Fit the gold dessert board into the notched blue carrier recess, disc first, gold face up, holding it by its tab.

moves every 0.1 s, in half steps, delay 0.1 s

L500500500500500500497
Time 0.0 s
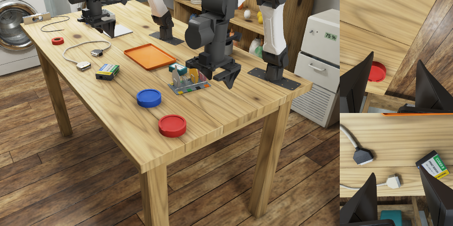C535 R431620567501600500570500428075 L535620462500600501570500429075

L498498509500502500500
L493494525500504500493
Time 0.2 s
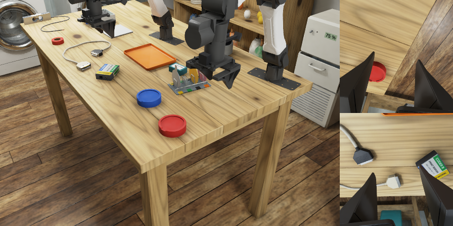C535 R431620567501600500570500428075 L535620462500600501570500429072

L487486549500508500500
L480482574498514499491
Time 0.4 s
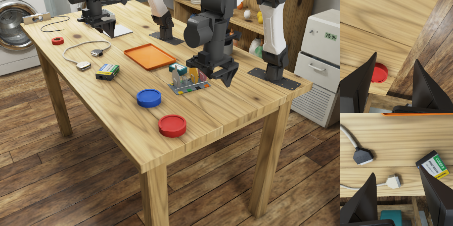C535 R431620567501600500570500428075 L535619464500600501569501427065

L471482595498518499500
L463488608497520500491
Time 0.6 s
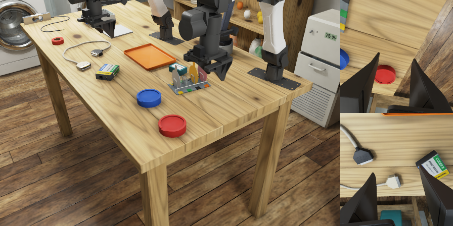C535 R431620567501600500570499428075 L531617474500600500564500423056

L464494617499522502500
L471498625499524502492
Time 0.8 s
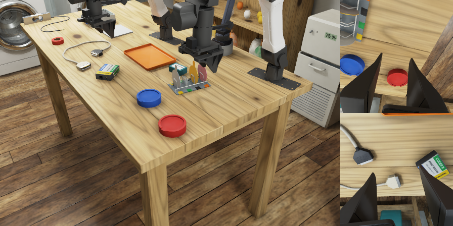C535 R431620567501600500570499428075 L528617482500600500559500419047

L480500622498522499500
L490502619498522499497
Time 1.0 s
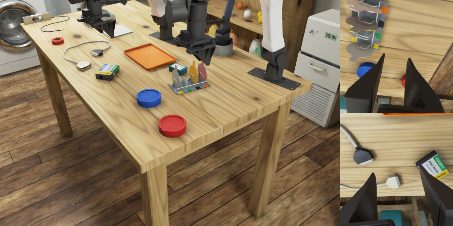C535 R431620567501600500570499428075 L526617494499600500552500415039

L497502597500518500500
L503502571499512502500
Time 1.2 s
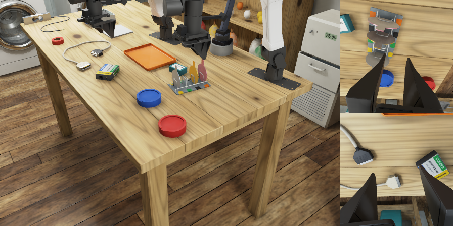C535 R431620567501600500570499428075 L525617505500600500546500411036

L503500541499506502500
L502500520
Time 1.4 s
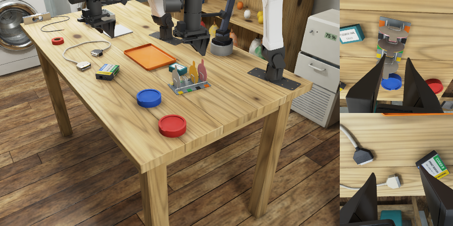C535 R431620567501600500570499428075 L525617511499600500543500409036

hold
hold
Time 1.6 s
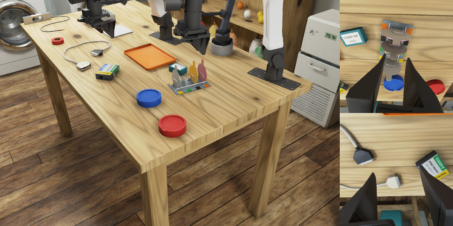C535 R431620567501600500570499428075 L526617512499600500542500409036

L498500499498500499497
L494506495500498497500
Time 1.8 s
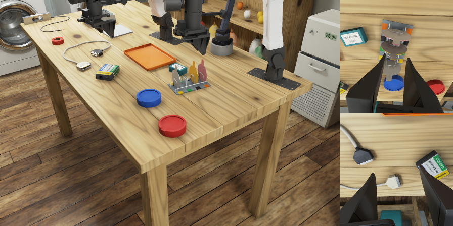C535 R431620567501600500570499428075 L526617512499600500542500409036

L487514490501496493496
L480526490501496493500
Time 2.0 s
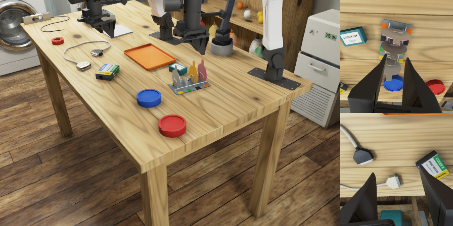C535 R431620567501600500570499428075 L524618512501600500542499409029

L473536489501496493497
L481542492
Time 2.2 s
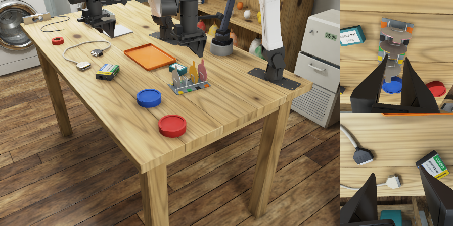C535 R431620567501600500570499428075 L522621511504600500543499410026

L488542496
L496534499498498499500
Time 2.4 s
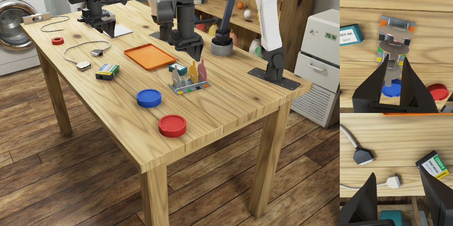C535 R431620567501600500570499428075 L521625510505600501544498410026

L498524499
hold
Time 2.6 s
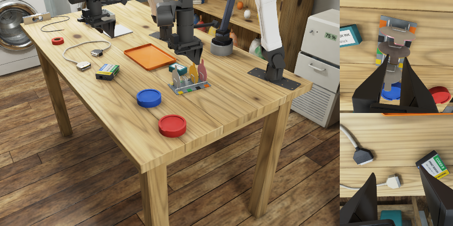C535 R431620567501600500570499428075 L521628510505600500544498410026

L500506500
hold
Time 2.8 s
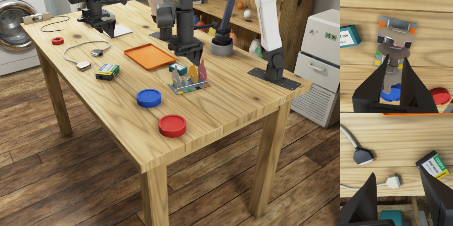C535 R431620567501600500570499428075 L521628510505600500544498410026

hold
L498502499500500500497
L498502499500500500496
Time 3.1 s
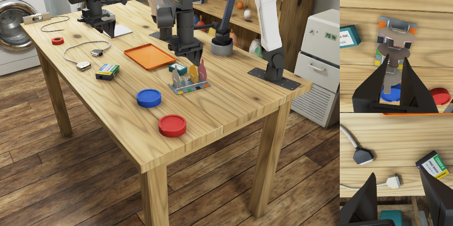C535 R431620567501600500570499428075 L521628510505600500544498410026

hold
L498502499499500502497
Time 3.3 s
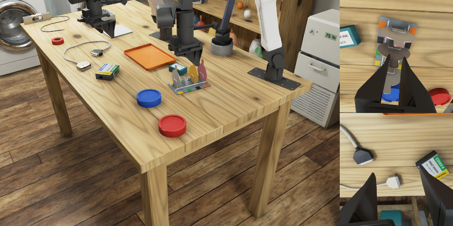C535 R431620567501600500570499428075 L521628510505600500544498410022

hold
L498500499500500500497
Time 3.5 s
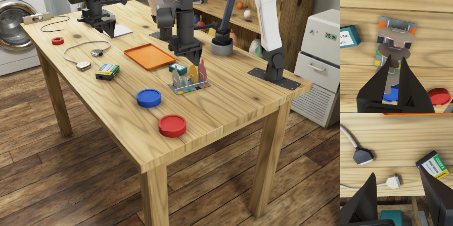C535 R431620567501600500570499428075 L521628510505600500544498410019

hold
L500500500500500500497
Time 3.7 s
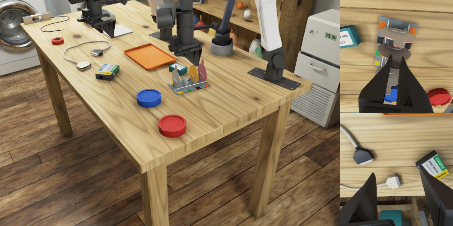C535 R431620567501600500570499428075 L521628510505600500544498410016

hold
hold
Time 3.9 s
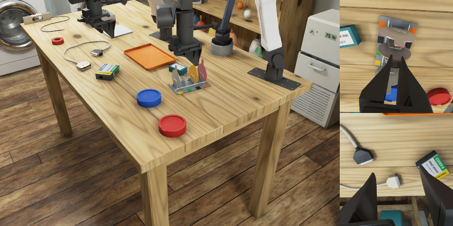C535 R431620567501600500570499428075 L521628510505600500544498410015

L501498498
L503490500
L503478500
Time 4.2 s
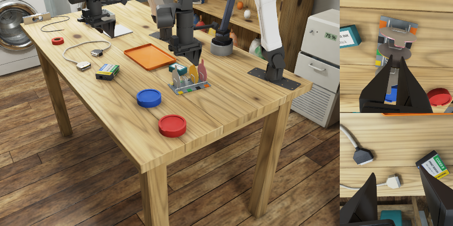C535 R431620567501600500570499428075 L521628510505600501544498410015

L502460504
L498448509499502502500
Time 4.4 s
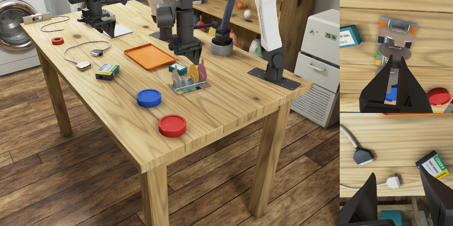C535 R431620567501600500570499428075 L521627510505600501544498410015

L491440521498502506500
L484438533497500510500
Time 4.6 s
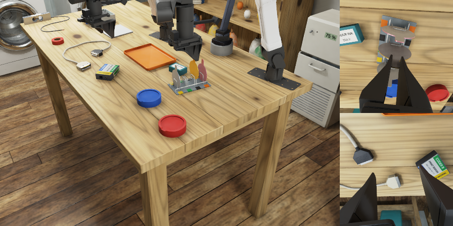C535 R431620567501600500570499428075 L521622511505600501543498410015

L476438550498500516500
L468442556498502519500
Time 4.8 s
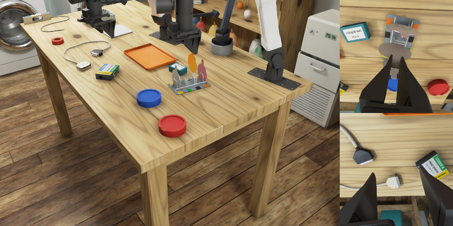C535 R431620567501600500570499428075 L519617514501600500543499410015

L459458539504514518500
L451480510509526517500
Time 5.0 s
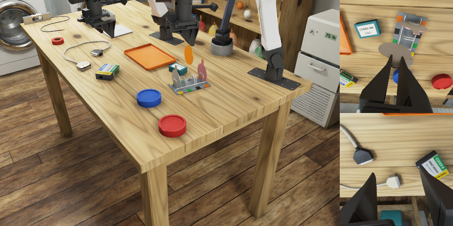C535 R431620567501600500570499428075 L516611519495600500542502409015

L449506478514542514500
L446524452519554515500
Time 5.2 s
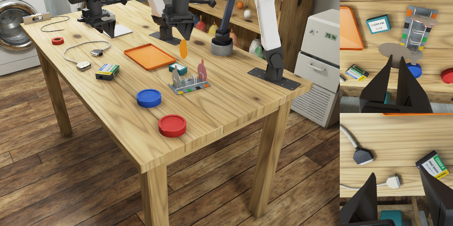C535 R431620567501600500570499428075 L511609521489599504532508406015

L442534434519560518500
L440536425519562525500
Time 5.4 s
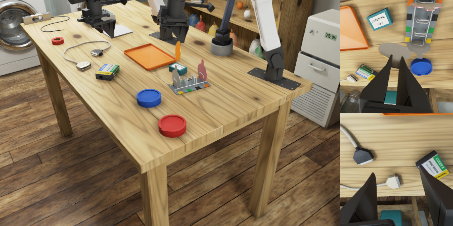C535 R431620567501600500570499428075 L506611516486598513514515402015

L439538416516562531500
L440540412514560534500
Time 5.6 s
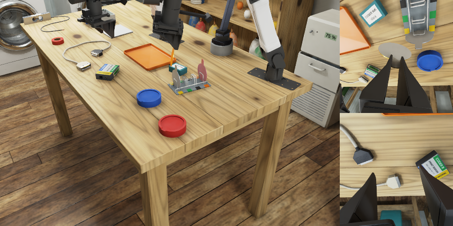C535 R431620567501600500570499428075 L500615509482596522492521403015

L439542409510558539500
L441540407507556543500
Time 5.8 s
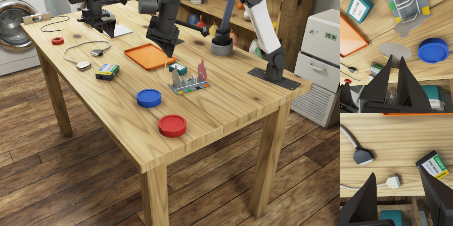C535 R431620567501600500570499428075 L495618500477592530472523407015

L442538406504554547500
L447534409501550547500
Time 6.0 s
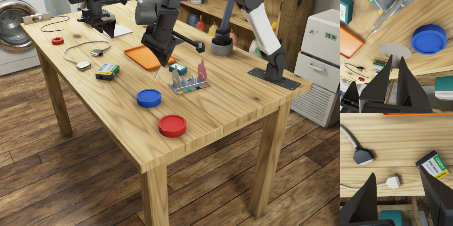C535 R431620567501600500570499428075 L491621494472589535457521412015

L459526427499538540500
L472516448498524529500
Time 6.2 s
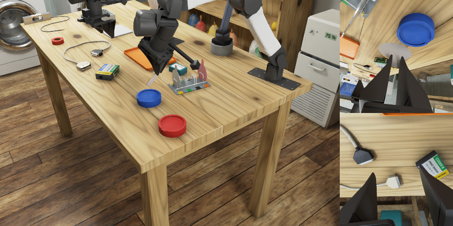C535 R431620567501600500570499428075 L486625485465584541440514421015

L484508472498514516500
L490504487499506507500
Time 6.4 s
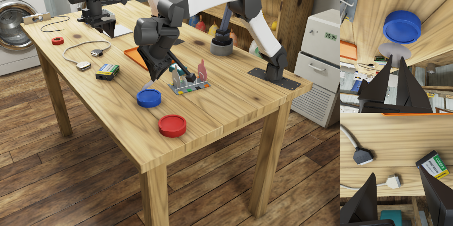C535 R431620567501600500570499428075 L484626480461581544433507427015

hold
hold
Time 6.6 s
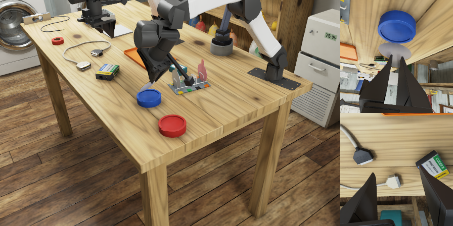C535 R431620567501600500570499428075 L483627478460580544431505428015

L497508508500504503500
L494514513502506501500
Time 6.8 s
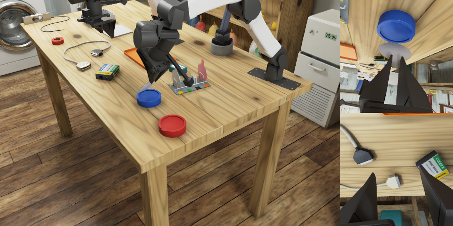C535 R431620567501600500570499428075 L483627478460580544431505428015

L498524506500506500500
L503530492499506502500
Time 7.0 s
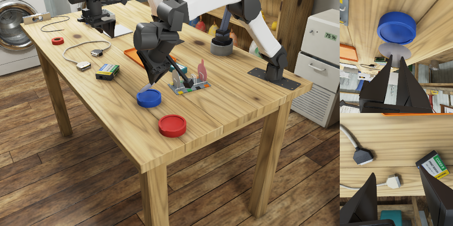C535 R431620567501600500570499428075 L482628479461580545430505429015

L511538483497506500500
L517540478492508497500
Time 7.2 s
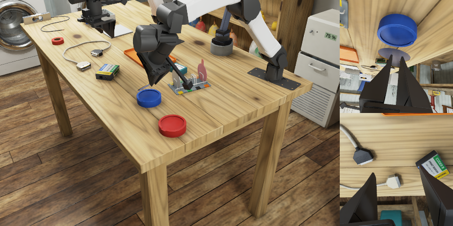C535 R431620567501600500570499428075 L483630479461580545429505430015

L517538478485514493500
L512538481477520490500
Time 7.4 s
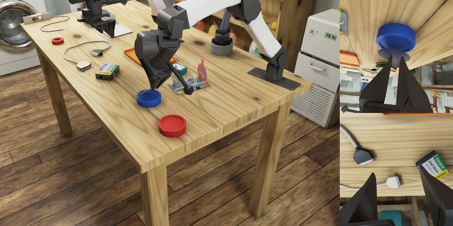C535 R431620567501600500570499428075 L485635477463582545426504432015

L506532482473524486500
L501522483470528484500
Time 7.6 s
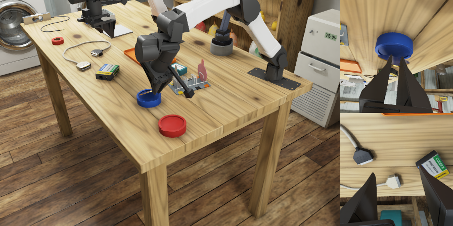C535 R431620567501600500570499428075 L485637475467585542423502436015

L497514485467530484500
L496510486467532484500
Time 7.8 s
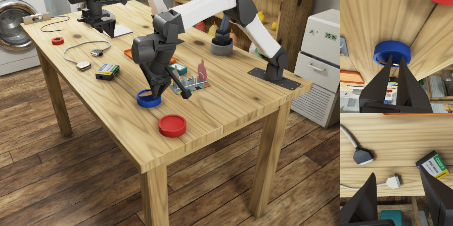C535 R431620567501600500570499428075 L485639474474590536418500442015

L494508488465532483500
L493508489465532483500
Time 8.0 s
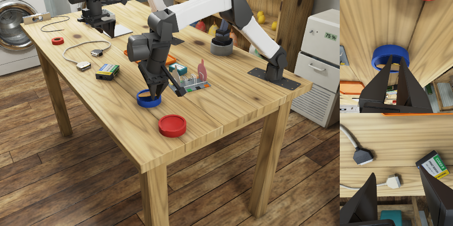C535 R431620567501600500570499428075 L484640472483595526412497453015

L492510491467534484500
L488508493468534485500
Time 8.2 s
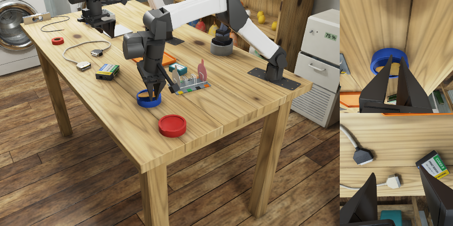C535 R431620567501600500570499428075 L483640471488598518408497460015

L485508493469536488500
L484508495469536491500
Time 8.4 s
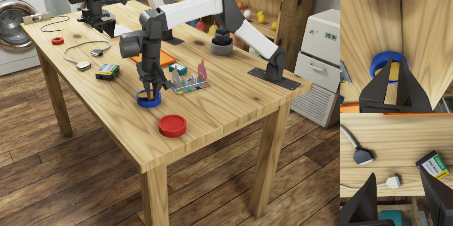C535 R431620567501600500570499428075 L482641470494599509404497471015

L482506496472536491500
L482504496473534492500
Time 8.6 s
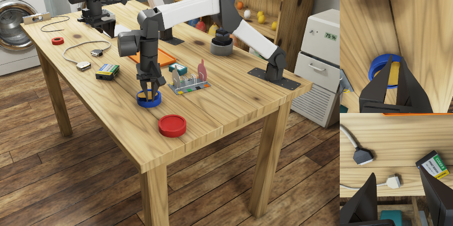C535 R431620567501600500570499428075 L480641470497600499402497482015

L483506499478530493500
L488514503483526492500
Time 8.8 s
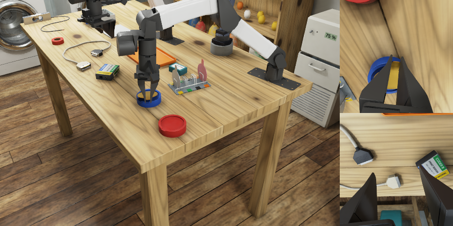C535 R431620567501600500570499428075 L478641469499600490400498493015

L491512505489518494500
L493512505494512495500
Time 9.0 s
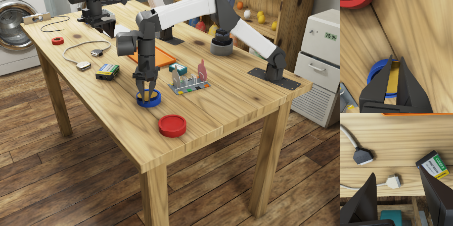C535 R431620567501600500570499428075 L477642469501599483400501503015

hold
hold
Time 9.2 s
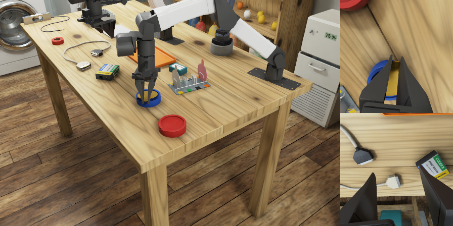C535 R431620567501600500570499428075 L477643469501598482400502505015

hold
L497506500
L497510500500502500511
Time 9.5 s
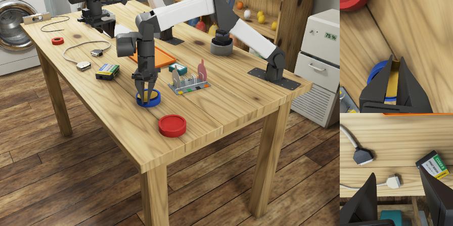C535 R431620567501600500570499428075 L477643470501598481400503506015

hold
hold
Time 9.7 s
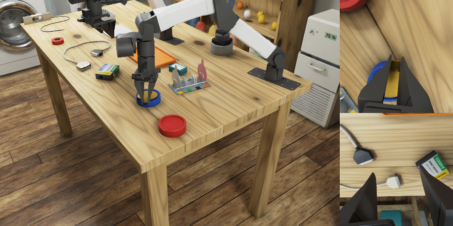C535 R431620567501600500570499428075 L477644469501598481400503506026

hold
L499502502
L500492500498502499500
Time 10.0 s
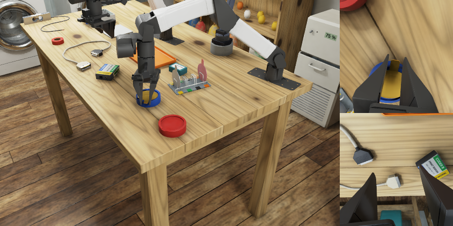C535 R431620567501600500570499428075 L477644469501598481400503506026

L501482498496498499504
L504470495492492501500
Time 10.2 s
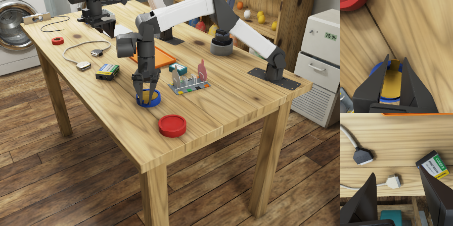C535 R431620567501600500570499428075 L477643469502598481400503506026

L506466492488482503500
L515468484487458510500
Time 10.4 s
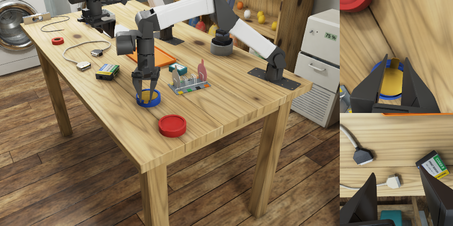C535 R431620567501600500570499428075 L477641469502598478400503503030

L527476478488434516500
L532484485488416521500
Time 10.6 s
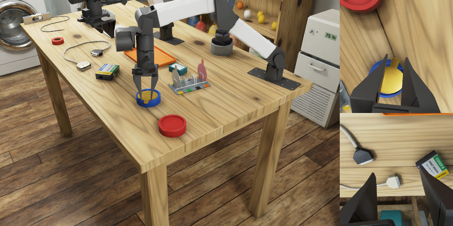C535 R431620567501600500570499428075 L479637467502596474402497482030

L533488490489408527500
L531492496488404531500
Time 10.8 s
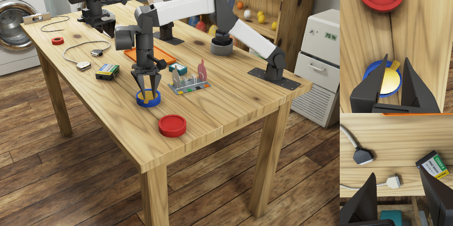C535 R431620567501600500570499428075 L482636466502596471412488454030

L527496501488402534500
L521496506488402534500
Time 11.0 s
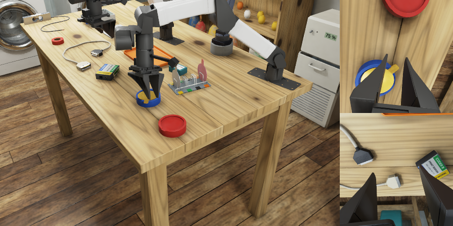C535 R431620567501600500570499428075 L484636466502595469427480435030

L515494510489402537500
L511498511489402537500
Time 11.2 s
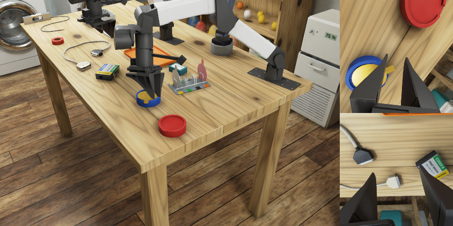C535 R431620567501600500570499428075 L487635467501594465461468413030

L506502512490404538500
L499500512489404540500
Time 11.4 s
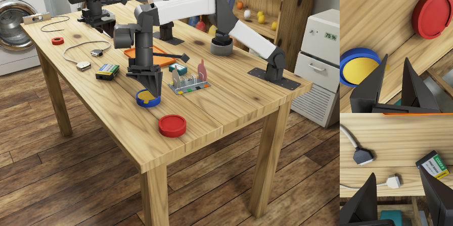C535 R431620567501600500570499428075 L487635468501593463494463407030

L493502512488404541500
L483504509488404544500
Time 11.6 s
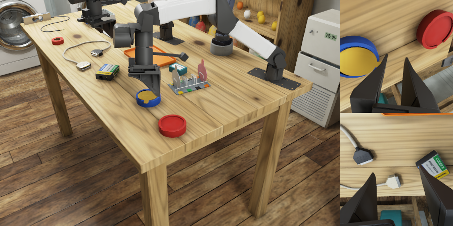C535 R431620567501600500570499428075 L487635470501592460527461412030

L475508506488406547503
L468506502489406550500
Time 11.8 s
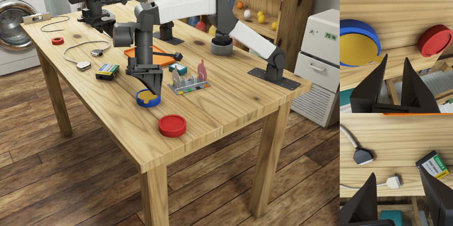C535 R431620567501600500570499428075 L486635471501591458551463422030

L467504500490406548500
L464502494490410548500
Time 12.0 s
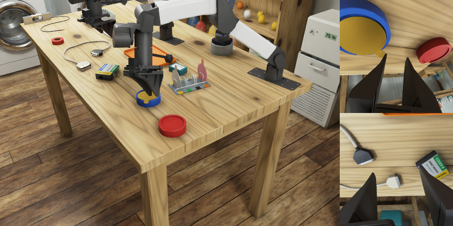C535 R431620567501600500570499428075 L482636471500589455582474449033

L463504492491416547500
L471506492493434538500
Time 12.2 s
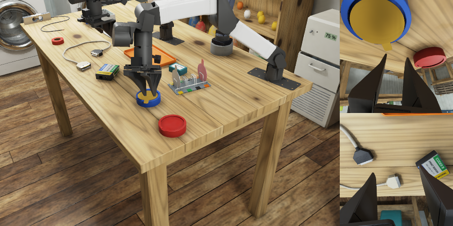C535 R431620567501600500570499428075 L479637471500588453593483469033

L479502491495454526500
L489498494496476515500
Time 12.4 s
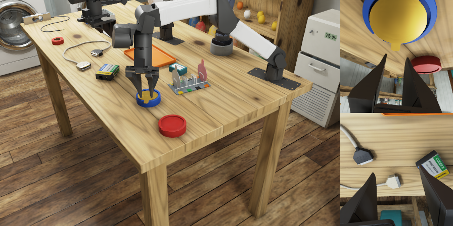C535 R431620567501600500570499428075 L477638470500587451599494488033

hold
L500498497499496502500
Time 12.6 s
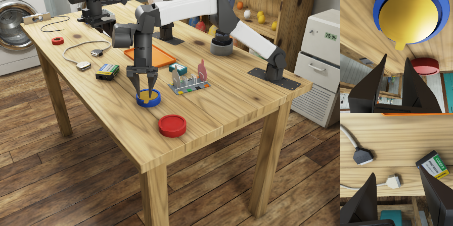C535 R431620567501600500570499428075 L476638470499587450600498495033

hold
L500498497
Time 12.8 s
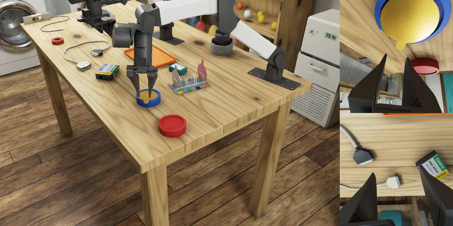C535 R431620567501600500570499428075 L476637470499587450600498495033

hold
hold
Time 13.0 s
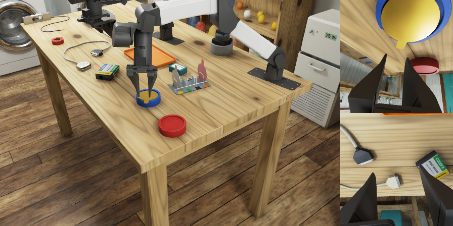C535 R431620567501600500570499428075 L476637470499587450600498496033

L502506497498500499497
L504512495498500499496
L503516492497500500500
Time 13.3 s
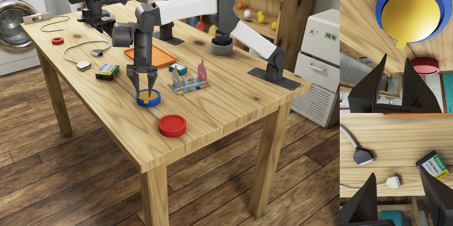C535 R431620567501600500570499428075 L476638469500587450600498496029

L503518492498500503497
L502520494
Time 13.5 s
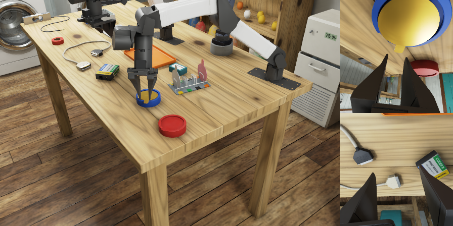C535 R431620567501600500570499428075 L476639469499586450600498496029

L504518495
L501510498
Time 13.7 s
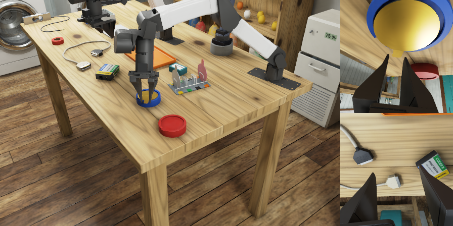C535 R431620567501600500570499428075 L476641469499586449600499496026

L500506497
L500502497
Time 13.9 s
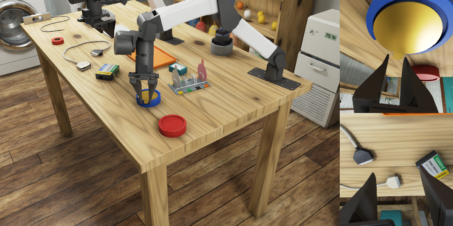C535 R431620567501600500570499428075 L476643469499586450600499496026

hold
hold
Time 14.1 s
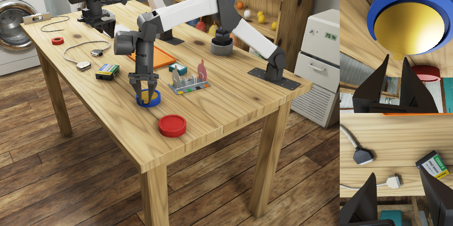C535 R431620567501600500570499428075 L476644469499586449600499496026

hold
L500496497498500499496
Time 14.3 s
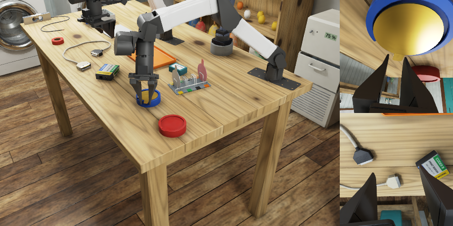C535 R431620567501600500570499428075 L476644469499586450600499496026

hold
L500498497500500500496
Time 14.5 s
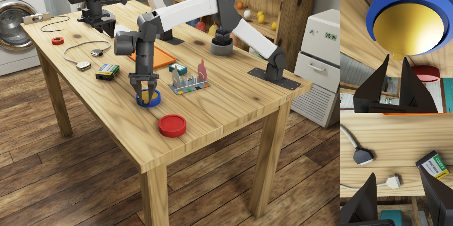C535 R431620567501600500570499428075 L476643469499586449600499496022

hold
L501504498500500500496
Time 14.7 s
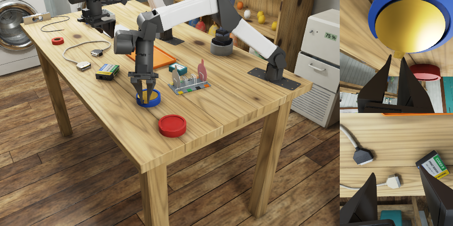C535 R431620567501600500570499428075 L476643468499586449600499496018

hold
L500502500500500500496
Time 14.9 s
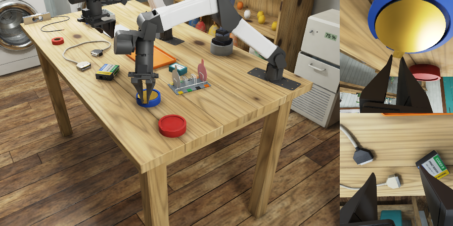C535 R431620567501600500570499428075 L476643468499586449600499496015

hold
L501498498500502500496
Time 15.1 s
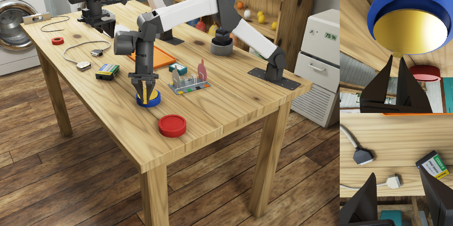C535 R431620567501600500570499428075 L476643468499586449600499496014

L502496501
L499494504501506498500
L491490508501518498500
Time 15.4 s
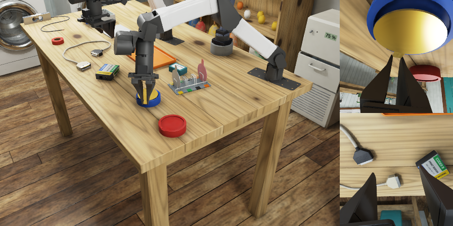C535 R431620567501600500570499428075 L476643469498586449600499495014

L481488511500532500500
L473490512497546500500
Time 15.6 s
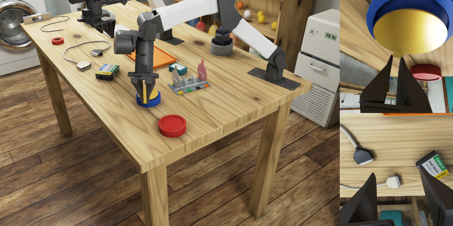C535 R431620567501600500570499428075 L476643469497586450600498491014

L470490512496556502500
L473492512493560502500
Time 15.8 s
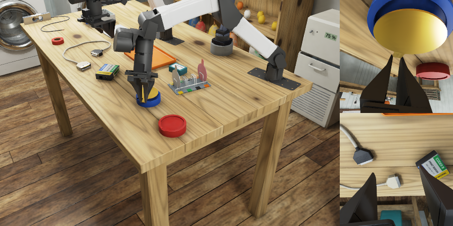C535 R431620567501600500570499428075 L474642470490586450598498478014

L473490512492560504500
L476490514492558507500
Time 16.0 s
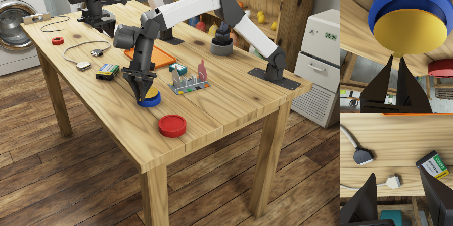C535 R431620567501600500570499428075 L471641471480585451591498460014

L478488515492554507500
L482490514493542505500
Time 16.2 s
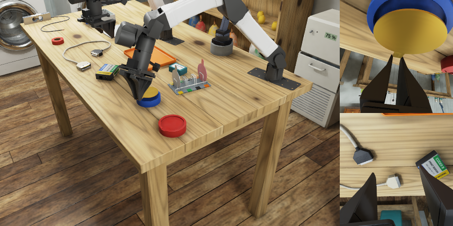C535 R431620567501600500570499428075 L469641472470583454582498443014

L487492510495530506500
L493494505
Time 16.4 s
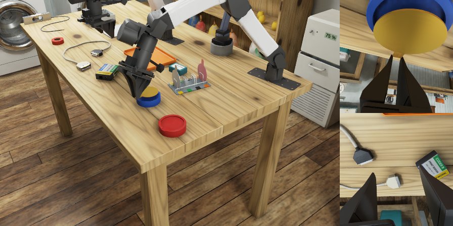C535 R431620567501600500570499428075 L467640474462582457573498432014

hold
hold
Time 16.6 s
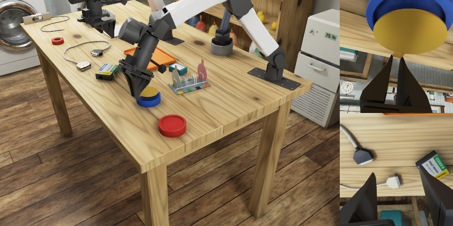C535 R431620567501600500570499428075 L467640474458581459569499427014

L497496498498500503500
L495498496495498506500
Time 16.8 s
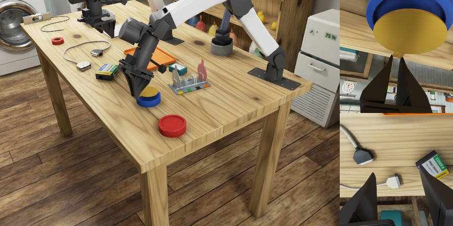C535 R431620567501600500570499428075 L466640474458581459569499427014

L495500496494496511500
L494500498493494512500
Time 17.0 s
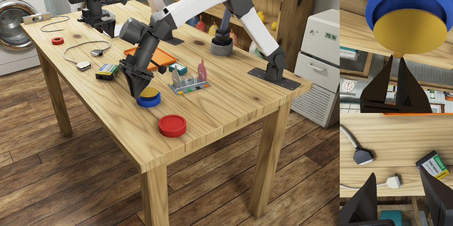C535 R431620567501600500570499428075 L466640474457580457569499428014

L494502498494494511500
L497502498495496509500
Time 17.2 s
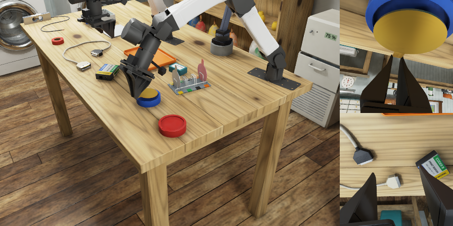C535 R431620567501600500570499428075 L466640474455577455570500429014

L500504500
L502504501
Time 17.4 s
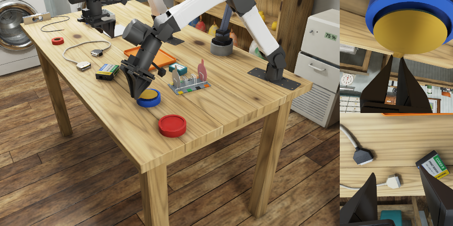C535 R431620567501600500570499428075 L466641474454576454571501430014

L503506500501498498500
L507508498504498495500
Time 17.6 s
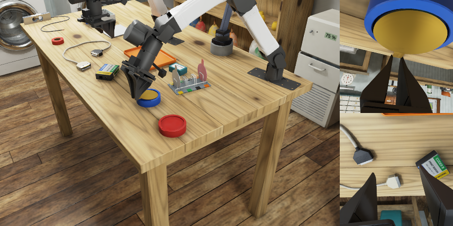C535 R431620567501600500570499428075 L466642474454576454571501430014

L506510499507498495500
L504514501509498492500
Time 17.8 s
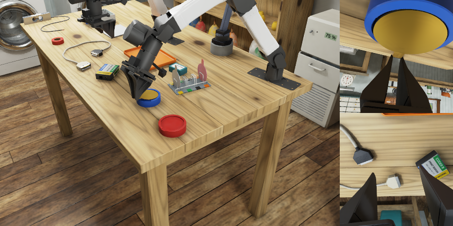C535 R431620567501600500570499428075 L467642474455577454571500430014

L503512500510498490500
L503512500510500490500
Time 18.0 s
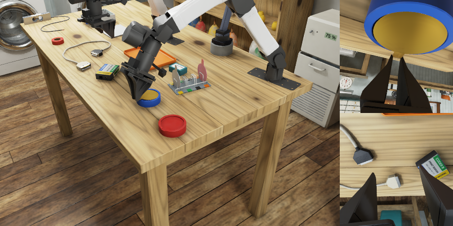C535 R431620567501600500570499428075 L467643474457579456572500430014

L502512501509500492500
L503512502506500492500
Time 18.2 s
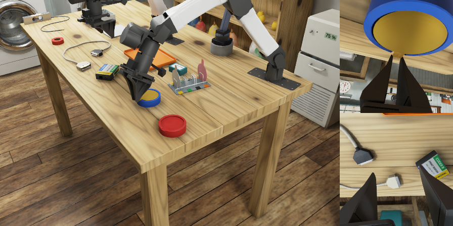C535 R431620567501600500570499428075 L467644474459581459572501430014

hold
hold
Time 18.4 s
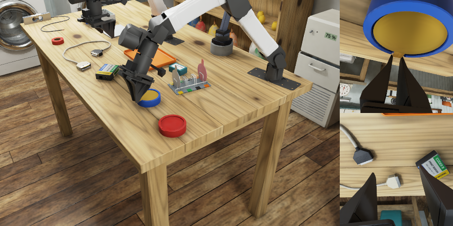C535 R431620567501600500570499428075 L467645474461583460571500430014

hold
L503504502503498500518
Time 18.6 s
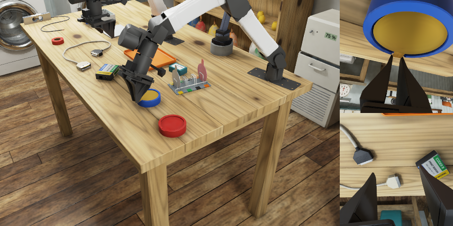C535 R431620567501600500570499428075 L467645474461583460571500430014

hold
hold
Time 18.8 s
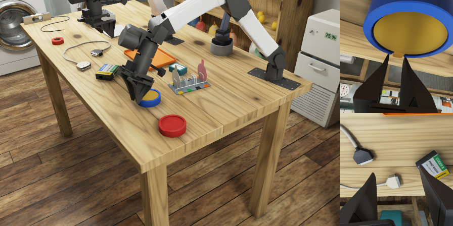C535 R431620567501600500570499428075 L467645474461583460572500430032

L502504501501500498500
L503498500
L501488498501502498500
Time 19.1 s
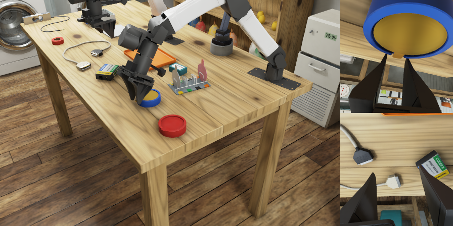C535 R431620567501600500570499428075 L467645474461583460572500430032

L499472502500502500508
L497452508
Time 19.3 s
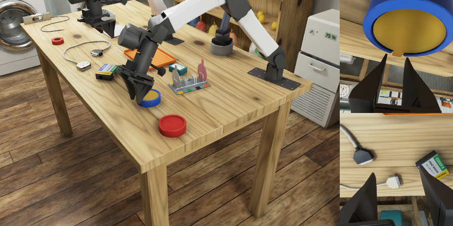C535 R431620567501600500570499428075 L467644474461583460572500430032

L500434510500500500515
L505416509
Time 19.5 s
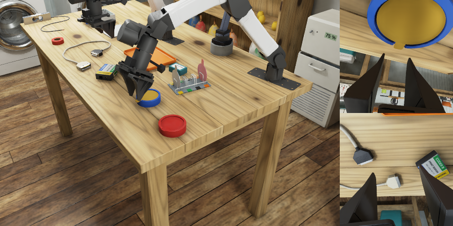C535 R431620567501600500570499428075 L467639474461583460571500430051

L509420507500500500506
L509434505
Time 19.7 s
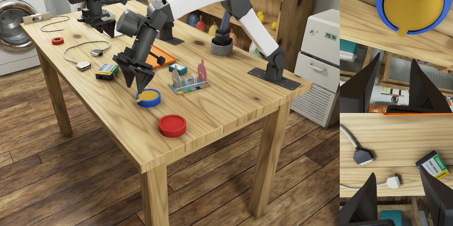C535 R431620567501600500570499428075 L467630475460583461571500430061

L506458505
L503476502
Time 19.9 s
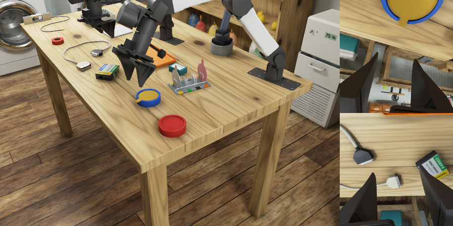C535 R431620567501600500570499428075 L468626475461583461571500430061

hold
hold
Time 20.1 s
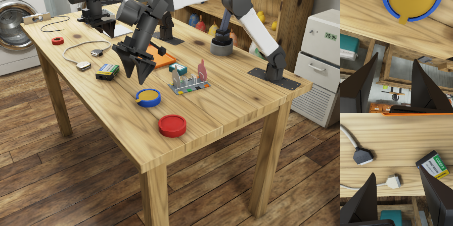C535 R431620567501600500570499428075 L468625476461583461571500429061

hold
hold
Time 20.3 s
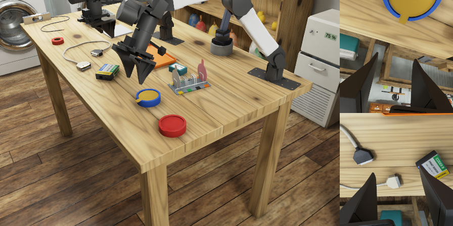C535 R431620567501600500570499428075 L468625476461583461571500429061

hold
hold
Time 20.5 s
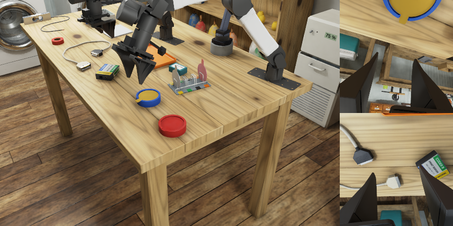C535 R431620567501600500570499428075 L468625476461583461571500429061

hold
hold
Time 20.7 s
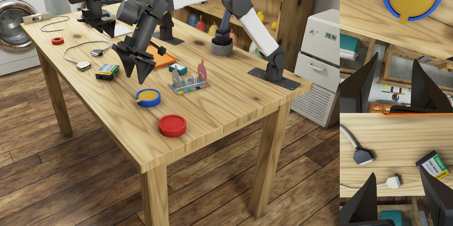C535 R431620567501600500570499428075 L468625476461583461571500429061

hold
hold
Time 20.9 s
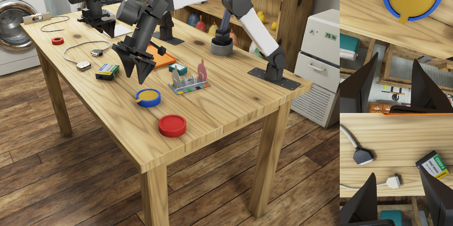C535 R431620567501600500570499428075 L468625476461583461571500429061

done
